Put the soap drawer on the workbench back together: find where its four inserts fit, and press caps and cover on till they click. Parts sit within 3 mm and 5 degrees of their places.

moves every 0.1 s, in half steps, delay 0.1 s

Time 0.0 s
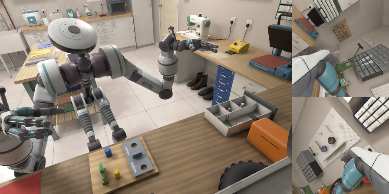C534 R421580349597514518522466408119t521486652i530630654m506630655e331691387 L572584479532500405406487468119t521513652i530370654m506370654e524692552

hold
R500494500e486490498 L500494500e500498487
R498478501e463468499 L500480503e500490464
R497460502e446446500 L498462504e499476450
R497448502e445432498 L497448502e500462446
R498442501e449426497 L498442501500500500500e505452448
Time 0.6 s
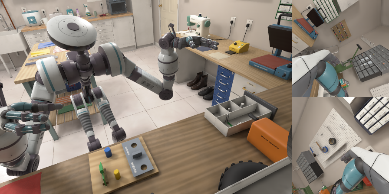C534 R421571349597514518522466409119t521486652i530630654m506630655e323681387 L572576480532499405406487469119t521513652i530370654m506370654e524688544

R500446500e458430498 L502446499e503454452
R499452498e466438502 L502452499e498458458
R500460497e468444505 L500458497e495462458
R500466497e466448509 L500464497e488468453
R500482497e465460510 L500478497e484480454
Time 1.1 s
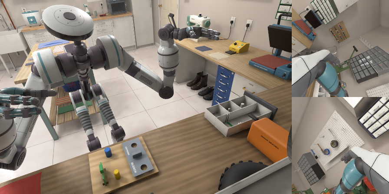C534 R421561349597514518522466409119t521486652i530630654m506630655e313665387 L572565479532499405406487469119t521513652i530370654m506370654e524677532

Re473480508 L502494499e488494466
R502502499 L502502499e496500482
Le502500496
hold
hold
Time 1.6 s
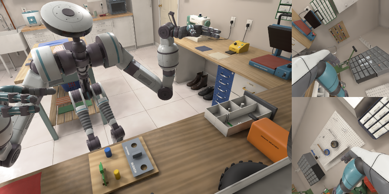C534 R422560349597514518522466408119t521486652i530630654m506630655e310663388 L572564479532499405406487468119t521513652i530370654m506370654e522677528

hold
Li499500500m500508500
Li496500500m500532494
Li493500499m501561471
Li493500499m502562446
Lm502537453
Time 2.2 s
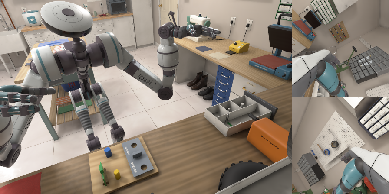C534 R422560349597514518522466408119t521486652i530630654m506630655e310663388 L572564479532499405406487468097t521514652i524371653m506422636e522677528

hold
Lm501503491
Lm501501493
hold
L498498497
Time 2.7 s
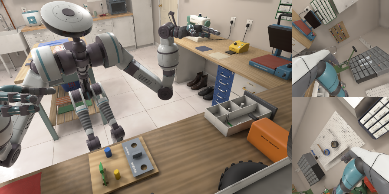C534 R421560349597514518522466408119t521486652i530630654m506630655e310663388 L572564479532499405406487468085t521514652i521371653m509446594e522677528

L495496491503502498500
L492490481505506496500e507492492
L489486470507512492500e507488487
L482482458507516489500e509486483
L476478450510518487500e515484483
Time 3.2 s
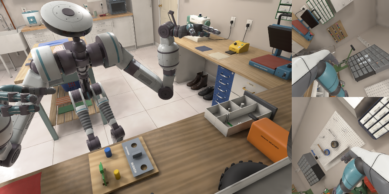C534 R421560349597514518522466409119t521486652i530630654m506630655e310662388 L570562474527501404404491473085t521514652i521371653m509446593e524674526

L470474442512520483500e518478481
L462470433514524479500e520476477
L454466426514528476500e520472474
L446464423516530475500e523466471
L439462420516532472500e525462470
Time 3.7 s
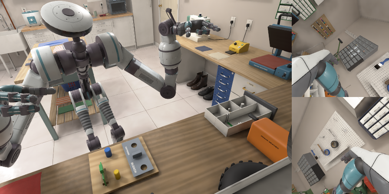C534 R422560349597514518522466408119t521486652i530630654m506630655e310662388 L560555458508510401401510493085t521514652i521371653m509446593e529667520

L430460418517534466500e526460469
L423460416517536464500e526456469
L416460416517538461500e528450468
L408462420518540458500e528446468
L401464423515542455500e528444470
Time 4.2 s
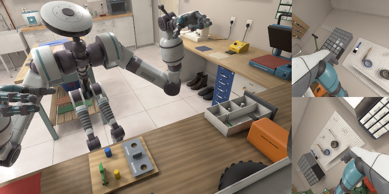C534 R422560349597514518522466408119t521486652i530630654m506630655e310662388 L539546437484527405411538526085t521514652i521371653m509446593e537655512

L399468427514542453500e526442469
L395472433514542453500
L393474439513542452500
L392478445511544450500e523430474
L395484451510544451500e522430480
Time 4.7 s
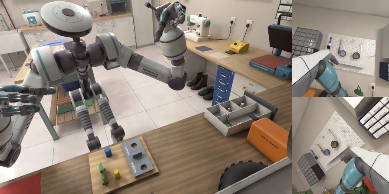C534 R422560349597514518522466408119t521486652i530630654m506630655e310662388 L513540420469550419448563558085t521514652i521371653m509446593e543638505

L398490458508544453500e520428484
L402494463507542454500e519428485
L408494468506542457500e518426488
L413498474505542458500e517426492
L421500478503540459500e516424498
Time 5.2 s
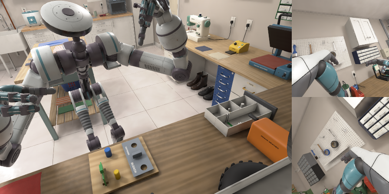C534 R422560349597514518522466408119t521486652i530630654m506630655e310662388 L488539411467569436500568573085t521514652i521371653m509446593e549618502

L429502482501538463500e514428502
L436502484501538466500e511430501
L444504488499536470500e508432504
L453504489499534473500e507432509
L461504490499530476500e506436511
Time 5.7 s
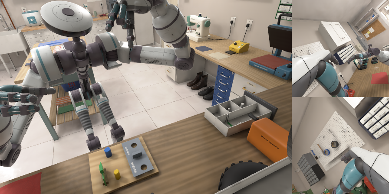C534 R421560349597514518522466408119t521486652i530630654m506630655e310663388 L471541408472580446544560567085t521514652i521371653m509446593e551600502

L467500491498528478500e504436512
L473500491498526481500e505438519
L478498492496524485500e503444520
L485498494496522488500e502446522
L489496493496520488500e501452517
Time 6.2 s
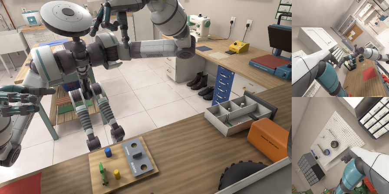C534 R421560349597514518522466408119t521486652i530630654m506630655e310662388 L464541405475583450568552553085t521514652i521371653m509446593e552584506

Re500502500 L494494492495516491500e499454518
L497492492495514494500e499456521
L501494494495512494500e499462521
L503492495495510494500e498466517
L502494493495508497500e498472517
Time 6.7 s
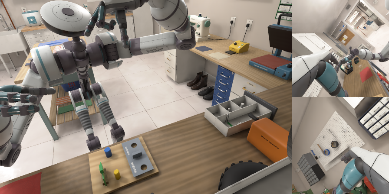C534 R421560349597514518522466408119t521486652i530630654m506630655e310663388 L463539404475583450578548540085t521514652i521371653m509446593e552574511

L505492493496508498500e497470515
L506494495496506498500e499478518
L506494495496504498500e498480514
L505496496496504498500e497482510
L505496496e499488508
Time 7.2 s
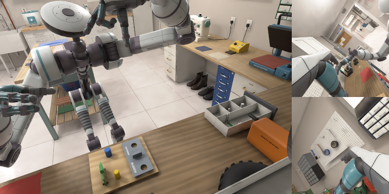C534 R421560349597514518522466409119t521486652i530630654m506630655e310662388 L464538402474582449581548535085t521514652i521371653m509446593e551568514

L503496498497502500500e499494506
Le500498503
hold
hold
hold
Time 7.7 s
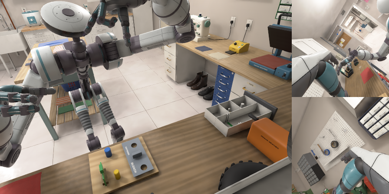C534 R421560349597514518522466408119t521486652i530630654m506630655e310663388 L465537402474581448581548533085t521514652i521371653m509446593e551567515

L497512492499500498500t500497501i500510502
L493528482500500497500t500494501i500513502
L488550469501500494500t500491501i500514501
L482566458499498493500t500490500i500511500e498506481
L477578452498498488500t500490500i500510500e498508478
L477584452497498487500t500490500i500510500e497510474
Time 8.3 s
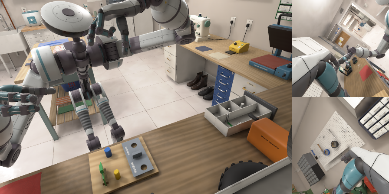C534 R422560349597514518522466408119t521486652i530630654m506630655e310662388 L462548395477582447583544533064t522502653i521389654m509446593e551569511

L477588452499498486500t500489500i500511500e495510468
L479588451499496486500t500489500i500511500e495510468
L477588449499496486500t499489500i500511500e493506465
L476588450497498487500t500489500i501510500e493508465
L477590452499498486500t500489500i500505500e491506463
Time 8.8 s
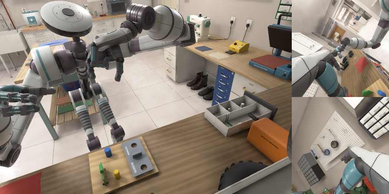C534 R422560349597514518522466408119t521486652i530630654m506630655e310663388 L456571382489584446587534535039t521486653i522406655m509446593e550572502

L479590451499498486500t500490500i500504500e489510457
L479590451499496486500t500499500i500503500e488510456
L479590451497496487500t501489498i502516497m500500498e485508456
L479588451497498487500t500499500i500501500m499500500e483506452
L479588451499498486500t500497501
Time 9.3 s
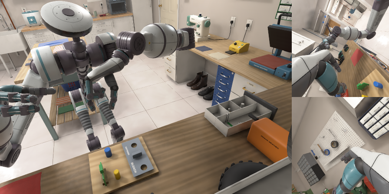C534 R422561349597514518522466408119t521486652i530630654m506630655e310663387 L451594370500584445590524536019t522472652i523419653m509446591e546574491

L479586451499496486500
L479590451497496487500t500499500i500497500m500500501
L481586451497498487500e480520452
L487580454498498488500e478514453
L490568462498498491500
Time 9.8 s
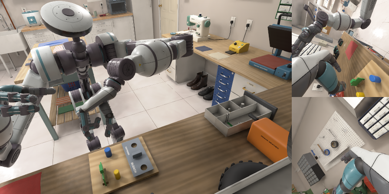C534 R422560349597514518522466408119t521486652i530630654m506630655e310662388 L447616357511583445592513538023t522472653i523412654m508446593e541578478

L491556469499498493500
L497538477498498494500
L499524486
L502512493
hold
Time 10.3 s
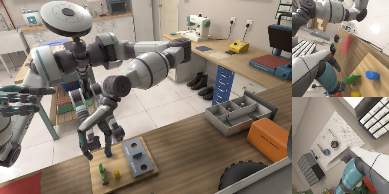C534 R421560349597514518522466408119t521486652i530630654m506630655e310662388 L445627351515582444592509539023t522472653i523412654m508446593e539582473

hold
hold
L498512491t500497500i500502500
L498526481t500495500i500503500
L500540474e491518482
L502542473t500496500i500503500e491518482
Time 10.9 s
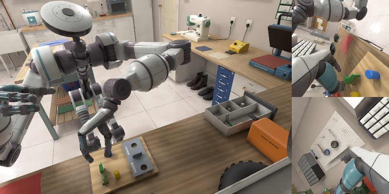C534 R421560349597514518522466408119t521486652i530630654m506630655e310662388 L445630349515582444592509539018t522469653i523414654m508446593e537584470

L504536476500498500500t500496500i500503500e492512486
L505526483i500503500e494514489
L504512489t499497500i500503500
L502516496t499497500i500503500
Lt499496500i500503500
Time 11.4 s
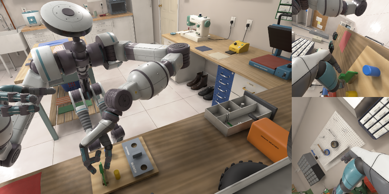C534 R421561349597514518522466408119t521486652i530630654m506630655e310663388 L446638344516582445591509540011t521464653i523418654m508446593e536587468

Lt500496500i500503500
Lt500496500i500503500
Lt500496500i500504500
Lt500496500
Lt500496500i500504500
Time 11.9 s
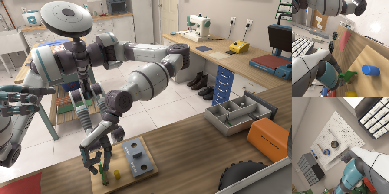C534 R421560349597514518522466408119t521486652i530630654m506630655e310663388 L446638344516582444591509540002t521457653i524423655m508446593e536587468

Lt500496500i500504500
Lt500496500i500504500
Lt500497499i500503499m500500499
Lt501490497i501509497m500500496
Lt502484494i503515494
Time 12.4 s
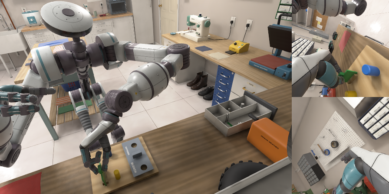C534 R421560349597514518522466408119t521486652i530630654m506630655e310663388 L446638344516582444591509540000t521454653i524426655m508446592e536587468

Lt502484494i503516494m500500496
L500488500t502483494i503516495m500500496
L500470500m500500496
L508444504m500500496
L523426510m500500496e510458523
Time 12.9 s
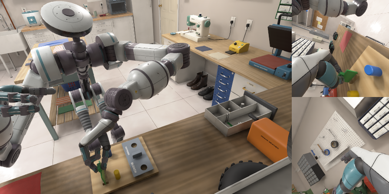C534 R421560349597514518522466408119t521486652i530630654m506630655e310663388 L447633344516582444591509540000t522453653i525427655m508445585e536585469

L549422520
L573434531m500500496
L591452537
L598462540e538498577
L602474542m500499498e534502575
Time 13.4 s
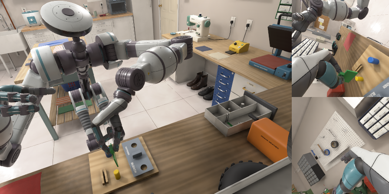C534 R422560349597514518522466409119t521486652i530630654m506630655e310662388 L465617351516581444591510539000t522453653i525427655m508445580e544580483

L602478542e531508575
L603486543e529512574
L605486542
L606494543
L605494542e519516569
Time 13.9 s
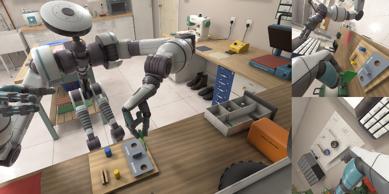C534 R421560349597514518522466409119t521486652i530630654m506630655e310662388 L491613362515581444591510539000t522453653i525427655m508444578e551584503

L605496542e515512564
L604496540e513512561
L603500543e511518563
L603498543e509514559
L603504543e507512553
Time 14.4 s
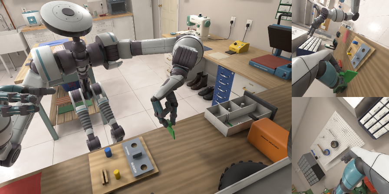C534 R421560349597514518522466409119t521486652i530630654m506630655e310662388 L517612373515581444591510539000t522453653i525427655m508444578e555587519

L603506543e505514545
L604504540e504512543
L605506542e502510542
L603510543e501510537
L603508543e501510533
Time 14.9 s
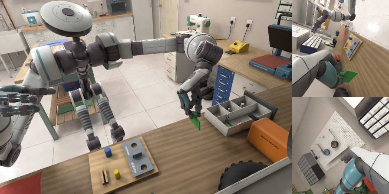C534 R421560349597514518522466408119t521486652i530630654m506630655e310662388 L544614384515581444591510539000t522453653i525427655m508444578e556591531

L602510542t503483494e500510528
L602512542e500506523
L602514542e501502517
L603518543
L601514540
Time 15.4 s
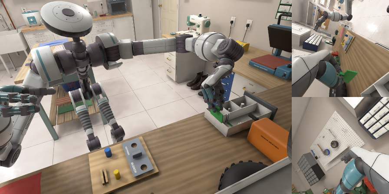C534 R421560349597514518522466408119t521486652i530630654m506630655e310663388 L570617394515581444591510539000t522453653i525427655m508444578e556593537

L595520539
L583522534e500504497
L568524528
L545522518
L523526510
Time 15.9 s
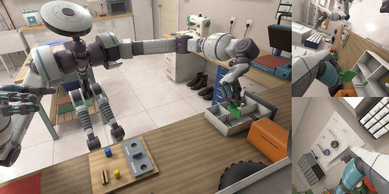C534 R422560349597514518522466409119t521486652i530630654m506630655e310662388 L589622403515581444591510539000t522453653i525427655m508444578e556595537

L510514503
L503506500
hold
hold
hold
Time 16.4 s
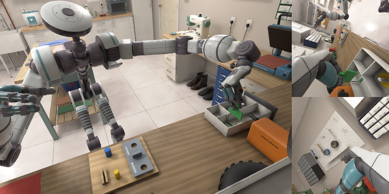C534 R421560349597514518522466408119t521486652i530630654m506630655e310662388 L590624403516581444591510540000t522453653i525427655m508444578e556596537

L504504499498498507500
L507506499496498514500
L506510501496498514500
L503512500496498508500t504484494
L500512500
L500512500
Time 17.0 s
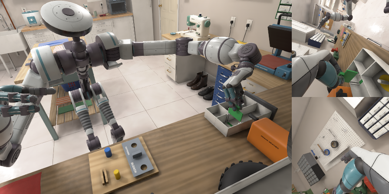C534 R422560349597514518522466408119t521486652i530630654m506630655e310662388 L591626403510581442589518541000t522453653i525427655m508444578e556598536

L500510500
L500510500
L500508500
hold
hold
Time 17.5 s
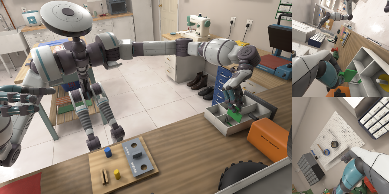C534 R421560349597514518522466408119t521486652i530630654m506630655e310662388 L591628403510581442589518541000t522453653i525427655m508444578e556599536

L501494502
L501488502
L500486500e502488499
hold
L500496500
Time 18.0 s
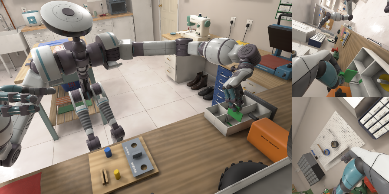C534 R422560349597514518522466409119t521486652i530630654m506630655e310663388 L591626403510581442589518541000t523453653i525427655m508444578e556597536

L500498500
hold
hold
L498500501497508500500
L500502503497512500500
L501504502499512498500
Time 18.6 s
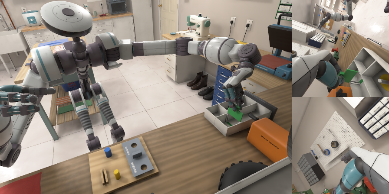C534 R421560349597514518522466409119t521486652i530630654m506630655e310662388 L591626403508580441591518538000t523453653i525427655m508444578e556598535

L501508502
L500512500
L500514500500500500500
L500510500
hold
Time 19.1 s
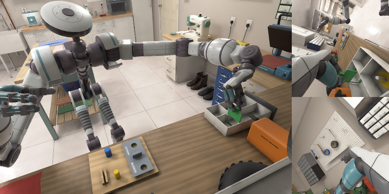C534 R421560349597514518522466409119t521486652i530630654m506630655e310662388 L591628403507580440592518534000t523453653i525427655m508444578e556599534

hold
hold
L500510500
L500522503497500500500t502484495i502516494
L501534502
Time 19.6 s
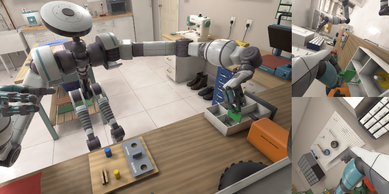C534 R421560349597514518522466408119t521486652i530630654m506630655e310662388 L591630403507580440592518534000t523453653i525427655m508444578e556600535

L501538502
L499536498
L499532498e502502499
L498526501e502504499
L500518500e500504500
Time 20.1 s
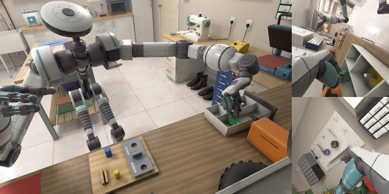C534 R421560349597514518522466408119t521486652i530630654m506630655e310662388 L591639403507579439592518534000t523454653i525427655m508444578e555602535

L500510500
hold
L500502500
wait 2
Lt501492498i501508498
L500500500t501500500i500501500
Lt500501500i500499500
hold
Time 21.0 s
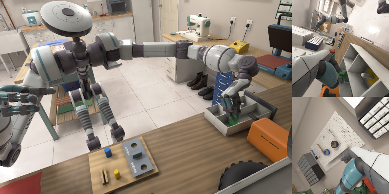C534 R421560349597514518522466408119t521486652i530630654m506630655e310662388 L591640403507579439592518534000t522456653i524425655m508444578e555603536

Lt500501500i500499500
L500496500
L499482506t500505500i499495500m500500501
L495464509t500511499i499491499m500500502
L474444506504500502500t499513500i498489500m500501509
L447436494508500501500t499513500i498489500m500501506
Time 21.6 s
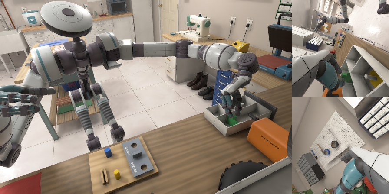C534 R422560349597514518522466409119t521486652i530630654m506630655e310662388 L589634405507580440592518534014t522466653i523416654m508445582e555601537

L419442475511500501500t499511500i498490500m500500508e502472499
L403460462512500503500t500507500i499494500m500498505e501476489
L396474453514500504500i500498500m500499504e501480476
L395482451515500503500m500500503e501484469
L395488448515500503500e500484459
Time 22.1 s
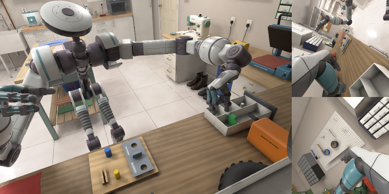C534 R421560349597514518522466408119t521486652i530630654m506630655e310663388 L565624396505586450592516537030t521476653i522407655m508445591e556595534

L395488448514500504500e500484454
L394492447514500504500m500501501e498488446
L395494445514500504500e497488441
L397498444514500504500m500500501e494486438
L398502446514500504500e492486429
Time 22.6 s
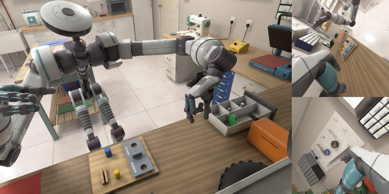C534 R422561349597514518522466408119t521486652i530630654m506630655e310663388 L539623383503592462591513539029t521476653i522407655m509446592e555591520

L397498444512500503500e489484432
L395502445512500503500e487484429
L395502445514500504500e483486424
L397506444515500503500e478484418
L397506444514500504500e475486417
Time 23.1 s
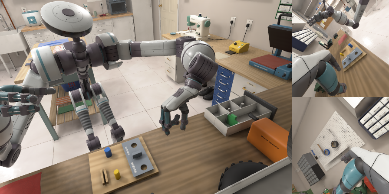C534 R422560349597514518522466408119t521486652i530630654m506630655e310662388 L512623370500596474591511541030t521476653i522407655m509445593e551587501

L397508444512500503500e471486416
L397512444512500503500e467492414
L397506441512500503500e462484413
L398512443514498504500
L400512444512498503500
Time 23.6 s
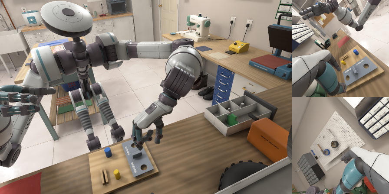C534 R422560349597514518522466408119t521486652i530630654m506630655e310662388 L486626356498599486590508542030t521476653i522407655m509445593e542584478

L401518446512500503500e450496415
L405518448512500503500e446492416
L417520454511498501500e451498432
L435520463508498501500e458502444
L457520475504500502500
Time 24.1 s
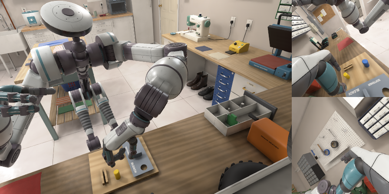C534 R421560349597514518522466408119t521486652i530630654m506630655e310662388 L464630344496600497590505544030t521476653i522407655m509445593e529583459

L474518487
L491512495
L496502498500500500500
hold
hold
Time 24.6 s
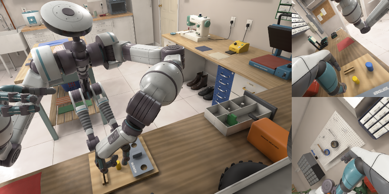C534 R422560349597514518522466409119t521486652i530630654m506630655e310662388 L460633342496600498590505543030t521476653i522407655m509445593e527584456

hold
L502492509500494500500
L502484522500488500500
L500482538500480500500
L498492552500474500500e539470556
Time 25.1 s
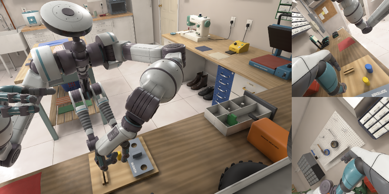C534 R421560349597514518522466408119t521486652i530630654m506630655e310662388 L460631346496600498586504550030t521476653i522407655m509445593e530582460

Re499500498 L497500554498474501500e539470561
L498506545498476501500
L498508530498484501500
L499520518501490502500
L501512507
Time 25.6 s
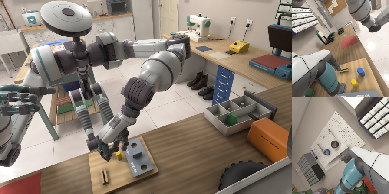C534 R421560349597514518522466409119t521486652i530630654m506630655e310662388 L460632356496600497576505565030t521476653i522407655m509445593e537577471

hold
L500500500
hold
hold
L499490508
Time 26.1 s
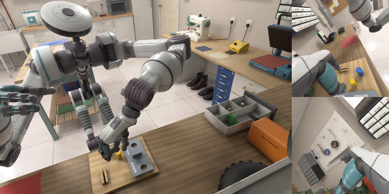C534 R421560349597514518522466409119t521486652i530630654m506630655e310662388 L460633356496600497576505565030t521476653i522407655m509445593e537577472

L500484516
L500486528
L499498537e513490526
L498508532
L499512518
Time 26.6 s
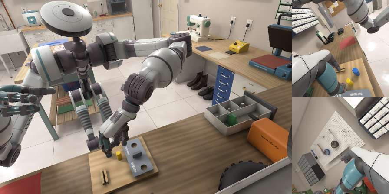C534 R421560349597514518522466409119t521486652i530630654m506630655e310662388 L459632363496600497576505565030t521476653i522407655m509445593e540575477

L499512506500500500500
hold
hold
hold
L500510500t500499500i500502500
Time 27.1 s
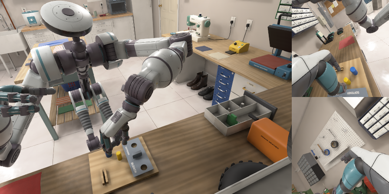C534 R421560349597514518522466408119t521486652i530630654m506630655e310662388 L459633363496600497576505565030t521476653i522407655m509445593e540576477

L499524498t500495500i500505500
L499536498i500505500
L499540498t500496500i500505500
L498538501t500497500i501505500e500514497
L498530501t500497500i501505500e499508496
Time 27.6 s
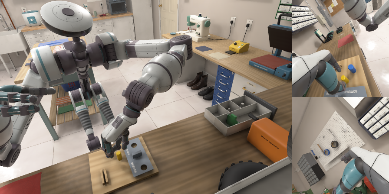C534 R422560349597514518522466408119t521486652i530630654m506630655e310662388 L459641363496600497576505565021t521471653i522414655m509445593e541580477

Re502500499 L499520498500498500500t500496500i501505500e500504500
L499514498t500496500i500505500e501504502
L500502497t500496500i500505500
Lt500496500i500505500
Lt500496500i501505500
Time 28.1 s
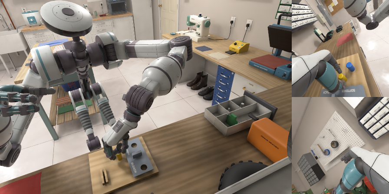C534 R421560349597514518522466409119t521486652i530630654m506630655e310662388 L459644363496600497575505566011t522465653i523422655m509445593e541581476

Lt500496500i501505500
Lt500496500i501505500
Lt500496500i501505500
Lt500497499i500503499m500500499
L501492502t501493498i501507497m500500496
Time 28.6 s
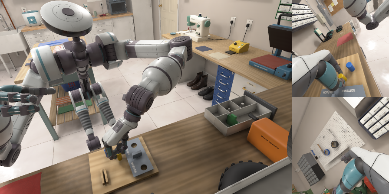C534 R421560349597514518522466409119t521486652i530630654m506630655e310662388 L459644363496600497575505566006t521462653i524426655m509445592e541581476

L504476502t501490497i501510496
L520458509500498500500m500500496
L545446521500496500500t501489497m500500496e520478541
L570448534500492500500m500500496e526476561
L586454541500490500500m500500496e530484573
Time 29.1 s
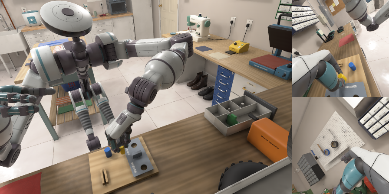C534 R421560349597514518522466408119t521486652i530630654m506630655e310662388 L467634367496600496573505568005t521461653i524427654m509445586e544577484

L596464544500490500500e530494576
L599472544500490500500m500500496e528502577
L599478544503490500500e525504577
L600480546503490500500m500500496e521500575
L600482546502488499500e519500575
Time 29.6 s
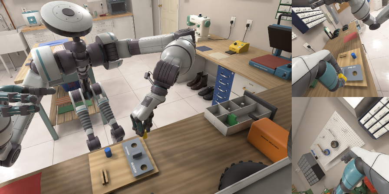C534 R421560349597514518522466408119t521486652i530630654m506630655e310662388 L492627378496600496567505574005t521461653i524427654m509445581e551577504

L601484547500488500500e517506576
L601488547502488499500e513506571
L601490547502490499500e511506568
L600492546502490499500e508506565
L600492546500488500500e507510563
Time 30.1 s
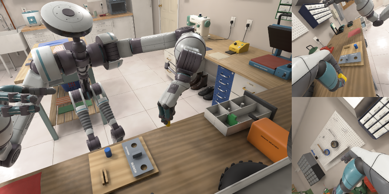C534 R421560349597514518522466409119t521486652i530630654m506630655e310662388 L518623390497600496559505580005t521461653i524427654m509445579e554578522

L601496547502488499500e505512557
L601496547502490499500e502506554
L603496546502490499500
L600498546502488499500
L601500547502488499500
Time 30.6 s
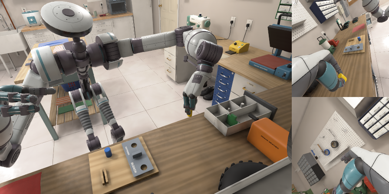C534 R421560349597514518522466408119t521486652i530630654m506630655e310663388 L543623402497600496551505586005t521461653i524427654m509445579e555581536

L601502547500488500500e498504540
L601504547500490500500
L601504547502488499500
L600508546502488499500
L600510546502488499500e497502522
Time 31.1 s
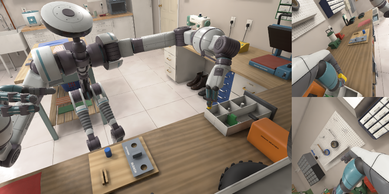C534 R421560349597514518522466408119t521486652i530630654m506630655e310663388 L569623414498600495542505591005t521461653i524427654m509445579e555584545

L599514544502490499500
L596516544499490498500
L584526538500490500500
L568528530502492499500
L545530521
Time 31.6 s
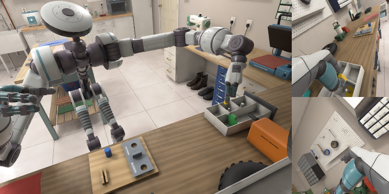C534 R422560349597514518522466409119t521486652i530630654m506630655e310662388 L592628424497600495534505594005t521461653i524427654m509445579e555586548

L523528510500498497500
L508520504
Lt503490497m500499499
L500502500
hold
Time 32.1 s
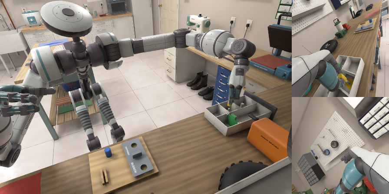C534 R421560349597514518522466409119t521486652i530630654m506630655e310662388 L595633425499600495533505594005t522461653i524427654m509444578e555587549

hold
L502510499498500501500t502484496i503515495m500500501e502496499
L503518498t502479494i503520493
L504522499500500503500i503521492
L500520500
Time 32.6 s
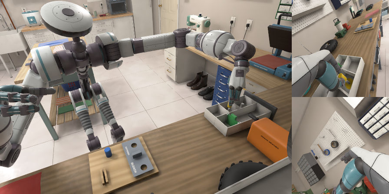C534 R421560349597514518522466408119t521486652i530630654m506630655e310662388 L595636425498600495533506594004t521460653i524427655m509444579e555587548

L500522500
L500524500
L500528500
L500528500
L500526500
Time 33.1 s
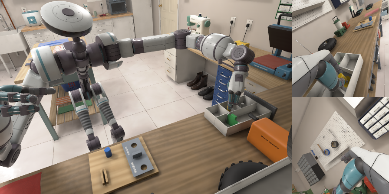C534 R421560349597514518522466408119t521486652i530630654m506630655e310662388 L595642425497600495533506594004t521460653i524427655m509444579e555589548

L500524500
L500522500
L500520500
L500520500
L502524499
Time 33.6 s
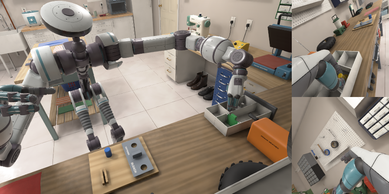C534 R421560349597514518522466409119t521486652i530630654m506630655e310662388 L595646425497600495533506594004t521460653i524427654m509444579e555591549

L502524499500500500500
L502522499
L502514499
L502506499e500494500
L502500499
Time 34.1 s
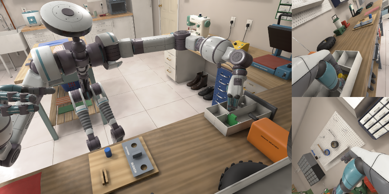C534 R421560349597514518522466409119t521486652i530630654m506630655e310663388 L595646425497600494533506594004t521461653i524428654m509444579e555591549

L500496500
L500496500
L500494500
hold
hold
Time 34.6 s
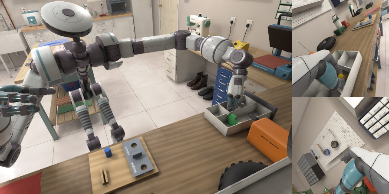C534 R422560349597514518522466408119t521486652i530630654m506630655e310663388 L595645425497600495533506594004t521461653i524428654m509444579e555590549

hold
L500498500t502484495i503516494
L500500500t501495499i501505499
Lt500501500i500499500
L500494500
L500478500
L496462498t500501500i500500499
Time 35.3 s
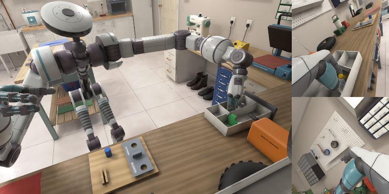C534 R422560349597514518522466408119t521486652i530630654m506630655e310663388 L595645425497600495533506594008t521463653i524425655m509444579e555590549

L470452488t500502500i499498500
L440454479t500506500i499492500m500501503e499480508
L413464467t500509500i498488500m500501504
L399474463t500510500i498487500m500501509
L392484461t500511500i498488500m500500506
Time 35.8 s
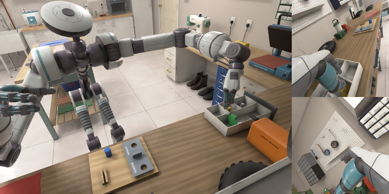C534 R421560349597514518522466409119t521486652i530630654m506630655e310662388 L582634420498600495533506594019t521470653i523416654m509445583e554586550

L394486459i499491500m500499505e500492497
L392490458m500500503e501488489
L390490458m500501505e499486483
L391492459500500500500e501486479
L392492458
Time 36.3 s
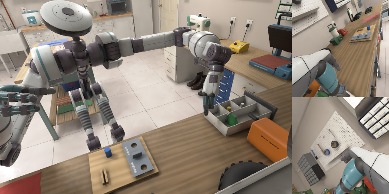C534 R421560349597514518522466409119t521486652i530630654m506630655e310663388 L555631410498600495533505594033t521479653i521405654m509446592e555584547

L392492458
L391492459
L391494459e501480456
L391496459e500478452
L391496459e498478443
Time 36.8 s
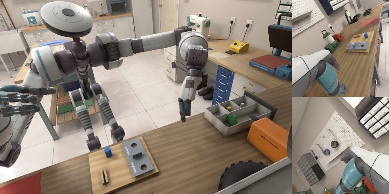C534 R422560349597514518522466409119t521486652i530630654m506630655e310662388 L527629399498600495533505594033t521479653i521405654m509446593e555579536

L391498459e497482438
L392496458e495476435
L392496458
L391498459
L390498458e486476422
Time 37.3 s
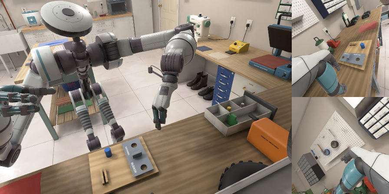C534 R422560349597514518522466408119t521486652i530630654m506630655e310662388 L500629389498600496533505594033t521479653i521405654m509446593e553574519

L391500459e482472420
L391500459e478478415
L391504459e476480415
L392504458e470480411
L394506459e465484408
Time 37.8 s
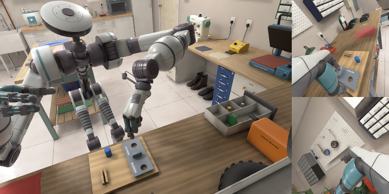C534 R422560349597514518522466408119t521486652i530630654m506630655e310662388 L472629378498600496533505594033t521479653i521405654m509446593e547568497

L398506461e463488412
L411510466e465490423
L430514474e469494438
L454512481
L471512490
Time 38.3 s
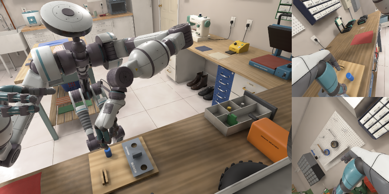C534 R421560349597514518522466408119t521486652i530630654m506630655e310662388 L450631370498600496533504594033t521479653i521405654m509446593e539566479

L489510496
hold
L500500500
hold
hold
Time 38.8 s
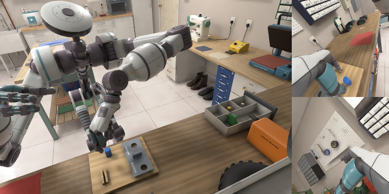C534 R422560349597514518522466409119t521486652i530630654m506630655e310662388 L447633369498600495533505594033t521479653i521405654m509446593e538566477

L500512500t500496500i500503500
L500526500t500494500i500504500
L499538498i500504500
L499540498t500496500i500504500
L499538498t500496500i500504500e501516494
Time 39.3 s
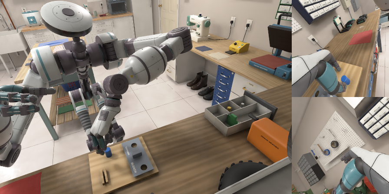C534 R422560349597514518522466408119t521486652i530630654m506630655e310662388 L447639369498600495533505594025t521474653i522409654m509446593e539570476

L499532498i500504500
L499520498t500496500i500504500
L500514500t500496500i500504500
Lt500496500i500504500
Lt500496500i500504500
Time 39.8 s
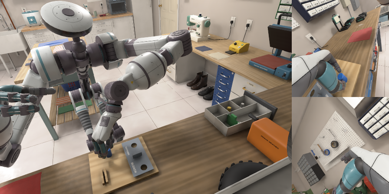C534 R421560349597514518522466408119t521486652i530630654m506630655e310662388 L447644369498600495533505594017t521468653i523415655m509446593e539573475

Lt500496500i500504500
Lt500496500i500504500
Lt500496500i501504500
Lt500496500i501504500
Lt500498499i500502499
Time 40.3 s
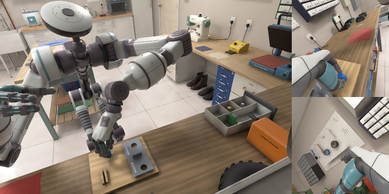C534 R421560349597514518522466408119t521486652i530630654m506630655e310662388 L447644369498600495533505594010t521463654i524420655m509446593e539573475

L503492500500498500500t500495498i500505498m500500498
L508478504t501491497i501509497m500501496
L530464512500492500500t501490498
L560460524500484500500m500500496e522476554
L583462534500478500500m500500496e530476573
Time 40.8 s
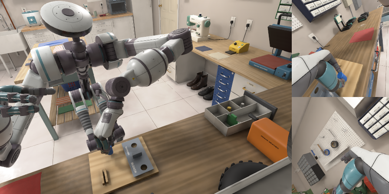C534 R421560349597514518522466408119t521486652i530630654m506630655e310662388 L453639371498600495527505596008t521462653i523421654m509447589e541570481

L598466540500474500500m500500496e534486585
L604474540500472500500m500500496e533496586
L604478540500472500500e529500584
L604482540502472499500m500500496e525498583
L606484541502472499500e522502582
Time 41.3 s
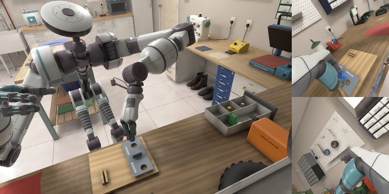C534 R421560349597514518522466409119t521486652i530630654m506630655e310662388 L478632381499600494504506600008t521462653i523421654m509446583e549568503

L606486541502472499500e519502582
L606486541502472499500m500499498e515506577
L605486542502472499500e511502575
L606488541502470499500e510506574
L606488541500470500500t502491497m500499499e508510571
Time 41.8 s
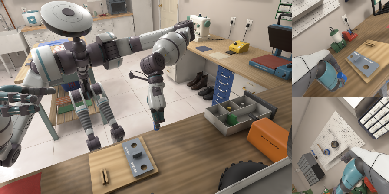C534 R421560349597514518522466409119t521486652i530630654m506630655e310662388 L506628391500600495479505598008t521462653i523421654m509445579e553570523

L606490541500472500500e505510567
L606490541502472499500
L605494542502472499500
L606494541502470499500
L606494541502470499500e499510547
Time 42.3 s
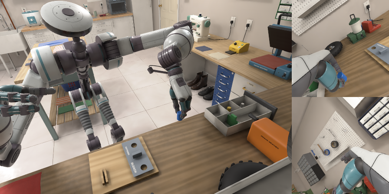C534 R421560349597514518522466408119t521486652i530630654m506630655e310662388 L533626402501600495455505589008t521462652i523421654m509445579e554574539

L606494541502472499500e498506545
L606496541500472497500e498510545
L605496542500472497500e497510538
L606498543502470499500e497510535
L606498541500470500500e497506528
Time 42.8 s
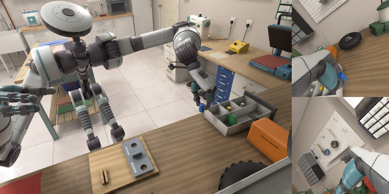C534 R421560349597514518522466409119t521486652i530630654m506630655e310662388 L560625412503600496434505575008t521462652i523421654m509445579e553576550

L606502541500470500500
L606500541500472497500
L606502541500472497500
L606504541502472499500e499506511
L606506541502472499500e499502506
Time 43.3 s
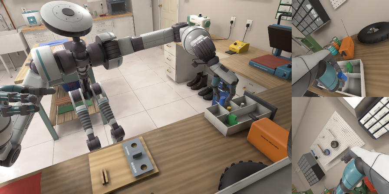C534 R421560349597514518522466408119t521486652i530630654m506630655e310662388 L587625422503600497418504556008t521462652i523421654m509445579e553579555

L604508540500472497500e500502503
L601514540500472497500e500502500
L591518535500474497500e500504500
L575522527500480497500e502506493
L551526519502486499500e502506493
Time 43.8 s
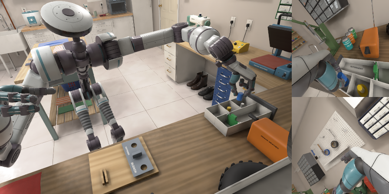C534 R422560349597514518522466408119t521486652i530630654m506630655e310662388 L611629432504600498407505537008t521462652i523421654m509445579e553580555

L527526512e500504500
L510520503499496498500
L503510500
hold
hold
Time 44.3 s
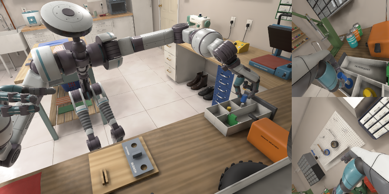C534 R421560349597514518522466408119t521486652i530630654m506630655e310662388 L615633433505600498406505533008t521462652i523421654m509445579e553581555

L503510500502500499500t503489498i502511498
L506520501t504482495i503517495m500500501
L506524501t503480494i503519494
L503520500t503479493i503520493
L500522500m500500499
L497526500
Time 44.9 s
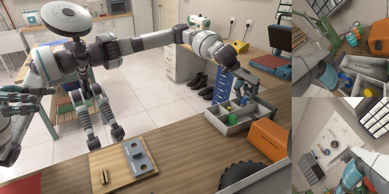C534 R422560349597514518522466408119t521486652i530630654m506630655e310662388 L616638433505600498406505533007t522461653i524422654m509445579e553582554

L499528498t503480494
L502530499
L502528499
L500524500
L500522500
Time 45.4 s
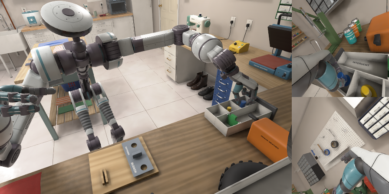C534 R422560349597514518522466408119t521486652i530630654m506630655e310662388 L616645433505600499406505533007t522461653i524422654m509445578e554584554

L500520500
L500522500
L502526499
L502524499
Lt502480494i503520494
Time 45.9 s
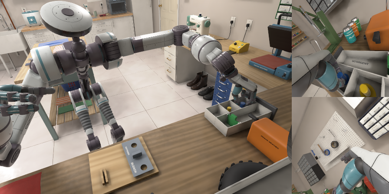C534 R421560349597514518522466409119t521486652i530630654m506630655e310662388 L615646433506600498406506533007t521461652i524422654m509445578e554584554

L503516500e499492498
L503508500e500496500
L502502499e500496497
L502498499
L502496499
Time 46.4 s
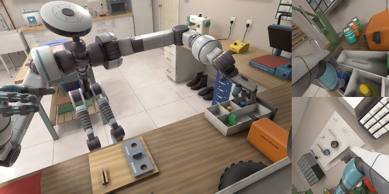C534 R421560349597514518522466409119t521486652i530630654m506630655e310662388 L616646433505600498406505533007t520461653i523422654m509445578e554583554

L500496500
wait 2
L500498500t502489497i502510497
L500500500t500499500i500501500
L500498500t500501500i500499500
L500496500
L500486500t500500499i500499500
L499470498t500501500
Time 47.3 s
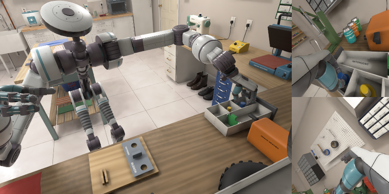C534 R422560349597514518522466408119t521486652i530630654m506630655e310662388 L616645433505600498406505533011t520464653i523420655m509445578e554583554

L493452498t500505500i499496500m500500501
L485442494t501509500i499491499m500501507
L476448489t501511500i498489500m500502509
L470460485t501511500i499488500m500501509
L473474486t500510500i499490500m500500507e499486493
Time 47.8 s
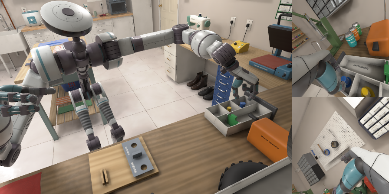C534 R421560349597514518522466409119t521486652i530630654m506630655e310662388 L612633432505600498406506533025t521474653i522410655m509446586e553581554

L481484489m500499505e499488496
L491492495t501504500
hold
hold
hold
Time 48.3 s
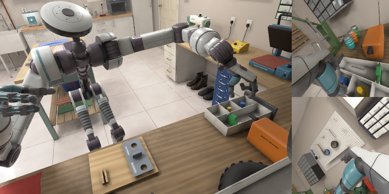C534 R422560349597514518522466408119t521486652i530630654m506630655e310662388 L609630430505600498406505533038t522482653i521402654m509446592e553579553

hold
Lt500501501i501499501m499500502
Lt500507502i503491502m499499515
Lt499518501i505480501m498488538
Lt500524500i507478500m499453555
Lt500523497i508482498m501429543
Li507489498m502449521
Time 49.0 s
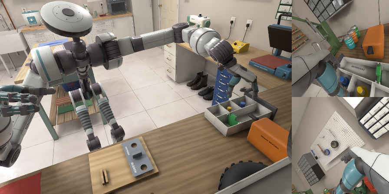C534 R421560349597514518522466408119t521486652i530630654m506630655e310662388 L609630430505600498406505533087t521505654i528378656m507417646e553579553

Lm502471501
Lm501488499
Li501497499
L496498498t500493501i501502500m500504500
L487492493500504500500t500489501i500506500m500511500
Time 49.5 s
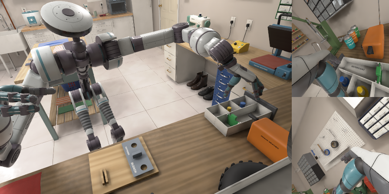C534 R421560349597514518522466408119t521486652i530630654m506630655e310662388 L609630430505600498406505533119t521513652i533372654m509371654e553579553

L469484484502506499500t500487501i500508500m500512500
L442482472502510499500t500489500i500508499m500511500
L418484458503514498500t500490500i500508499m500510500e500484484
L403490452503518498500t500490500i500509500m500511500e501482476
L398490448505518496500t500489500i500510500m500511500e502484470
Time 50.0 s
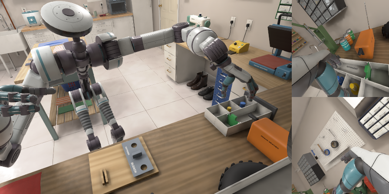C534 R422560349597514518522466409119t521486652i530630654m506630655e310662388 L596627423507600499409506541086t521495653i533386654m509389654e553577550

L398494449503518498500t500489500i500511500m500511500e503488465
L399498447503518498500t500489500i500511500m500510500e502484460
L398498449503520498500t500490500i500510500m500510500e501482456
L396500450504520499500t500491500i500510500m500510500e500480452
L396500447504518499500t500493500i500510500m500505500
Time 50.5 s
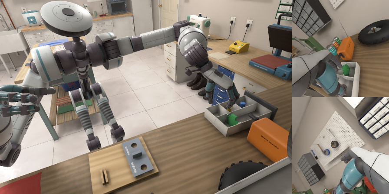C534 R422560349597514518522466408119t521486652i530630654m506630655e310662388 L570626411510599501417508556053t521478653i533403655m509407654e554573540

L396500447503518498500t500499500i500505500m500503500
L398504448503518498500t500498500i500504500e497482441
L398502448503518498500t500499500i500501500m500502500e494478438
L398502448503518498500t501491499i500505499m500505499e492480432
L396504447504520499500t500499500i500501500m501500500e490480429
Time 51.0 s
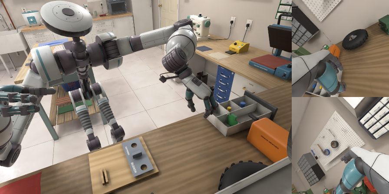C534 R422560349597514518522466409119t521486652i530630654m506630655e310662388 L544626398513599502427508568041t521473653i533411655m509412654e553568524

L396504447504520499500t500495500i500503500m500502500e487482426
L396504447503518498500t499503501i500498501m500498501e485484423
L398506448503518498500e482484422
L398508448503518498500t500503500i500498500m500498500e478482421
L398508448503520498500e474484419
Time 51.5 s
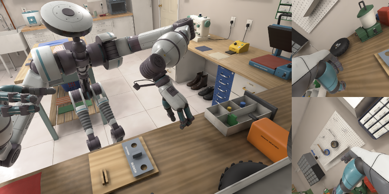C534 R422560349597514518522466408119t521486652i530630654m506630655e310662388 L518627385516599503440507579039t521471654i533412655m509412655e548563504

L398510448503520498500e470486417
L398510448503518498500e468488418
L398512448503518498500e464492416
L402514450503518498500e462498417
L407514454502518499500e460496424
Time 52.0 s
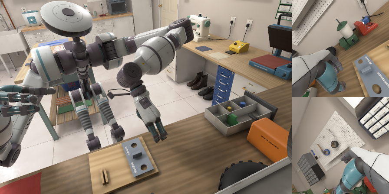C534 R422560349597514518522466408119t521486652i530630654m506630655e310662388 L492630372519598504454506588040t521472653i533412655m509412654e539561482

L421516458502516499500
L437518469502512499500
L458518480500508500500
L477516487500504500500
L493510495500502500500
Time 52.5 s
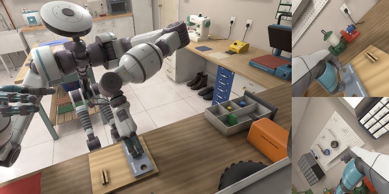C534 R421560349597514518522466408119t521486652i530630654m506630655e310662388 L475634363521598503463505593040t521472653i533412655m509412654e533562470

hold
hold
hold
L501512502t500498500i500502500m500502500
L503524500t500495500i500505500m500505500e503506500
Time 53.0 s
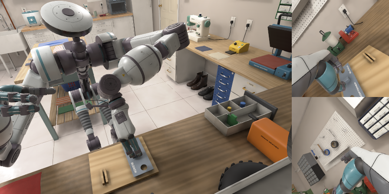C534 R421560349597514518522466409119t521486652i530630654m506630655e310662388 L475636363521598503464505593039t521472653i533412655m509412654e533563470

L506538501500502500500t500495500i500505500
L507538502t500496500i500505500m500505500
L508538504t500496500i500505500m500505500
L507530502i500505500m500505500
L504520499t500496500i500505500m500505500
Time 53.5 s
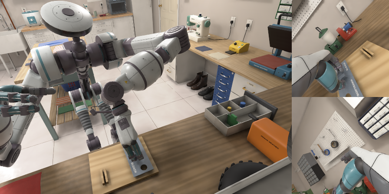C534 R422560349597514518522466408119t521486652i530630654m506630655e310662388 L477645363521598503465505593024t522465653i533420655m509420654e534567470

L503512500t500496500i500505500m500505500
Lt500496500i500505500m500505500
Lt500495500i500506500m500505500
L502506499500500500500t500495500i500507500m500505500
Lt500498500i500507499m500505500
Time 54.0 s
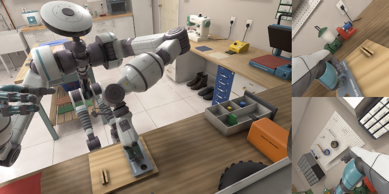C534 R421560349597514518522466409119t521486652i530630654m506630655e310662388 L477645363521598502465506593013t522460654i534427656m509428655e534568470

Lt500500499i500508499m500505500
Lt500498499i500506499m500501500
Lt500493499i499502499m500502499
Lt501488497i499502498m500502498
Lt501486496i499504498m500504497
L504498502i499505498e501492504
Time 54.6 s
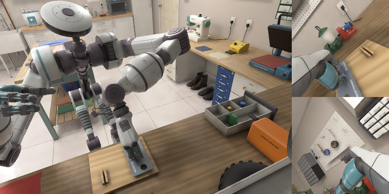C534 R421560349597514518522466409119t521486652i530630654m506630655e310662388 L477645363521598502464506593009t521460653i534430655m509430654e534568470

L508484504500502500500t501488497m499505498e504486512
L527472514500510500500e517482538
L555462530500520500500e540488576
L580466546500528500500t501490498e555498607
L597466551500534500500t501489497e557504623
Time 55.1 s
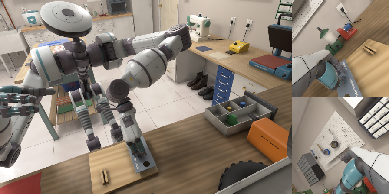C534 R421560348597514518522466408119t521486652i530630654m506630655e310662388 L484640367522598501473505596008t522459653i534430655m509430654e541565483

L599476554501536502500e552510630
L599476551501536502500e545512630
L598478552501534502500e537516627
L601478553500534500500e529520620
L602482554500536500500e522522615
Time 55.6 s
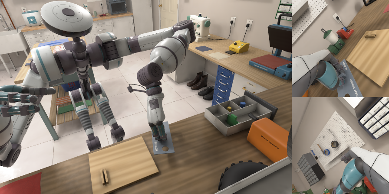C534 R421560349597514518522466408119t521486652i530630654m506630655e310663388 L509634380521598494504505600008t522459653i534430655m509430654e552569514

L602482554501536502500e515522603
L601482553501536502500e510522589
L601484553501536502500e507526579
L601486553500536500500e505530570
L601486553501536502500e502528554
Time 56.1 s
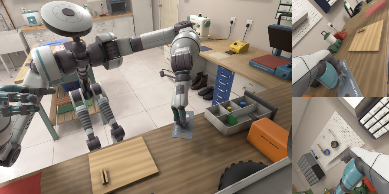C534 R421560349597514518522466408119t521486652i530630654m506630655e310662388 L534630393518598487535506594008t522459653i534430655m509430654e554575537

L602486552501536502500
L602486552503536500500
L602488552503534500500
L601490553503536500500e501512507
L601490553503536500500e500504497
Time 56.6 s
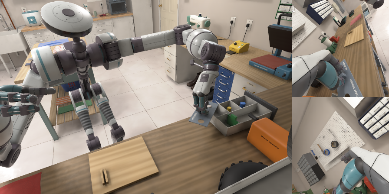C534 R421560349597514518522466408119t521486652i530630654m506630655e310662388 L559626406513598482562506578008t522459653i534430655m509430654e555581544

L601490553502536499500e502502486
L601494553503536500500e501502476
L602494552503536500500
L600494548503536500500
L595500549504534499500
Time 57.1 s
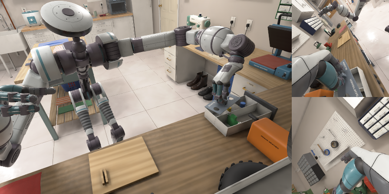C534 R422560349597514518522466408119t521486652i530630654m506630655e310662388 L585624419507597478583506555008t522459653i534430655m509430654e555582538

L586502544504530499500e499494437
L573508537504526499500e499494437
L551510526503520498500e499496450
L530518515
L512516506503504498500
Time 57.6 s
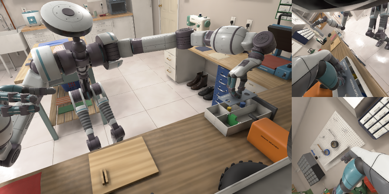C534 R422560349597514518522466408119t521486652i530630654m506630655e310662388 L603626429502597477594506535008t522459653i534430655m509430654e555583527

Lt500491498i499504499
Lt500492498i500504499m500505498
hold
hold
L502506499501502502500
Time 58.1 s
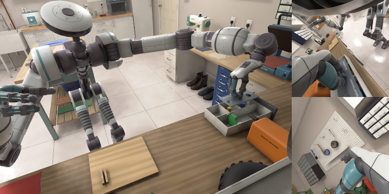C534 R421560349597514518522466408119t521486652i530630654m506630655e310662388 L604627429502598479594505534009t522459653i534430655m509430655e555583526

L502514499502502503500
L504524499
L506528501
L507524502500502500500
L504518502
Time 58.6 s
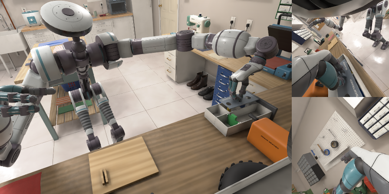C534 R422560349597514518522466408119t521486652i530630654m506630655e310662388 L605632429501598480594506533009t522459653i534430655m509430655e555585523

L503512500500500500500
L500510500
L500510500
L501510502
hold
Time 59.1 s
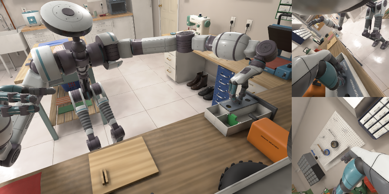C534 R421560349597514518522466409119t521486652i530630654m506630655e310662388 L605635429501598480594506533009t522459653i534430655m509430655e555586523

hold
hold
L500512500
L500526500501500502500
L500534500e502506493
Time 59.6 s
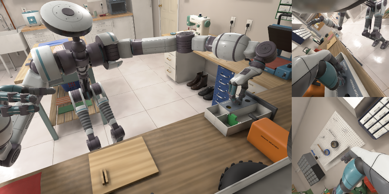C534 R421560349597514518522466409119t521486652i530630654m506630655e310662388 L605636429500598479594507533008t521460653i534431655m509431654e555587523

L502542499t501490497i499505498m499504498
Lt501488497
Li499505498
L504528499
L504514499
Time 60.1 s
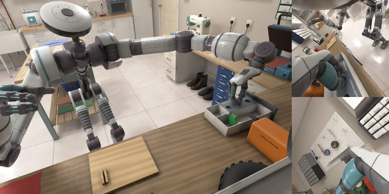C534 R421560349597514518522466409119t521486652i530630654m506630655e310663388 L605636429501598480594506533008t520460653i534431654m509431654e555586523

L504504499t502488497
L503496500
L502494499
L500494500
hold
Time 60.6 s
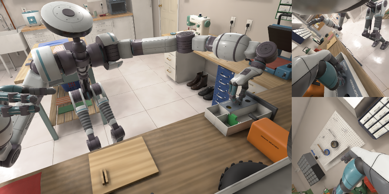C534 R422560349597514518522466408119t521486652i530630654m506630655e310663388 L605636429500598480594507533008t521459653i534430655m509430654e555586522

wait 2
L500498500t500495499i499503499m500503499
Lt499500500i500501500m500501500
Lt500501500i500499500m500499500
L497494500
L498482501t500500499i500499500m500499500
L497464502t500500499i500498500m500498500
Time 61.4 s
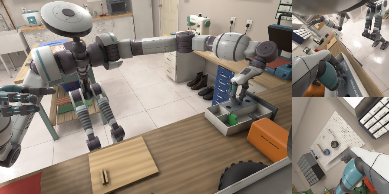C534 R422560349597514518522466408119t521486652i530630654m506630655e310663388 L605634429500598480594507533012t521462654i534429655m509429655e555586523

L485438510492500496500t500504500i500495500m500495500e502476542
L472420520485500491500t500508500i500490500m500490500e501476581
L459408532477500487500t500510500i500488500m500488500e498480614
L455412536473500486500t500510500i500488500m500488500e497492615
L456422532474500487500t500510500i500488500m500489500e493496603
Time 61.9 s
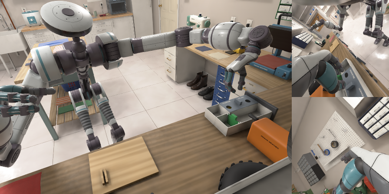C534 R421560349597514518522466409119t521486652i530630654m506630655e310662388 L598615434508594467595503532036t521471653i534415655m509415655e555581542

L463440524480502491500t500510500i500489500m500489500e489500580
L474458516485502494500t500509500i500490500m500490500
L483472511490500497500
L492488506496500501500t501502500
L497496502
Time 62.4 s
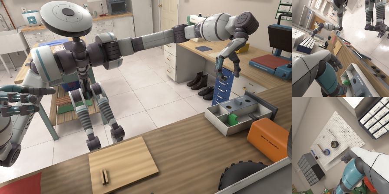C534 R421560349597514518522466409119t521486652i530630654m506630655e310662388 L592604437514589456595501532060t521483653i534402655m509402655e553581555

hold
hold
hold
hold
hold
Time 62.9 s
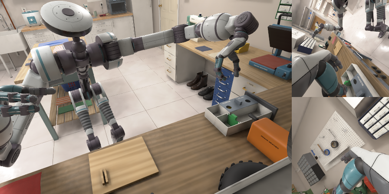C534 R421560349597514518522466408119t521486652i530630654m506630655e310662388 L592604437513589456595502532060t522482653i534402655m509402655e553581555

hold
hold
hold
hold
hold
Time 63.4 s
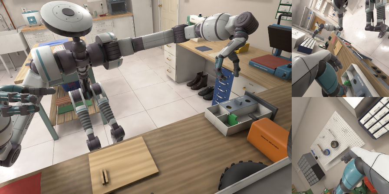C534 R421560349597514518522466408119t521486652i530630654m506630655e310662388 L592604437513589456595502532060t522482653i534402655m509402655e553581555

done
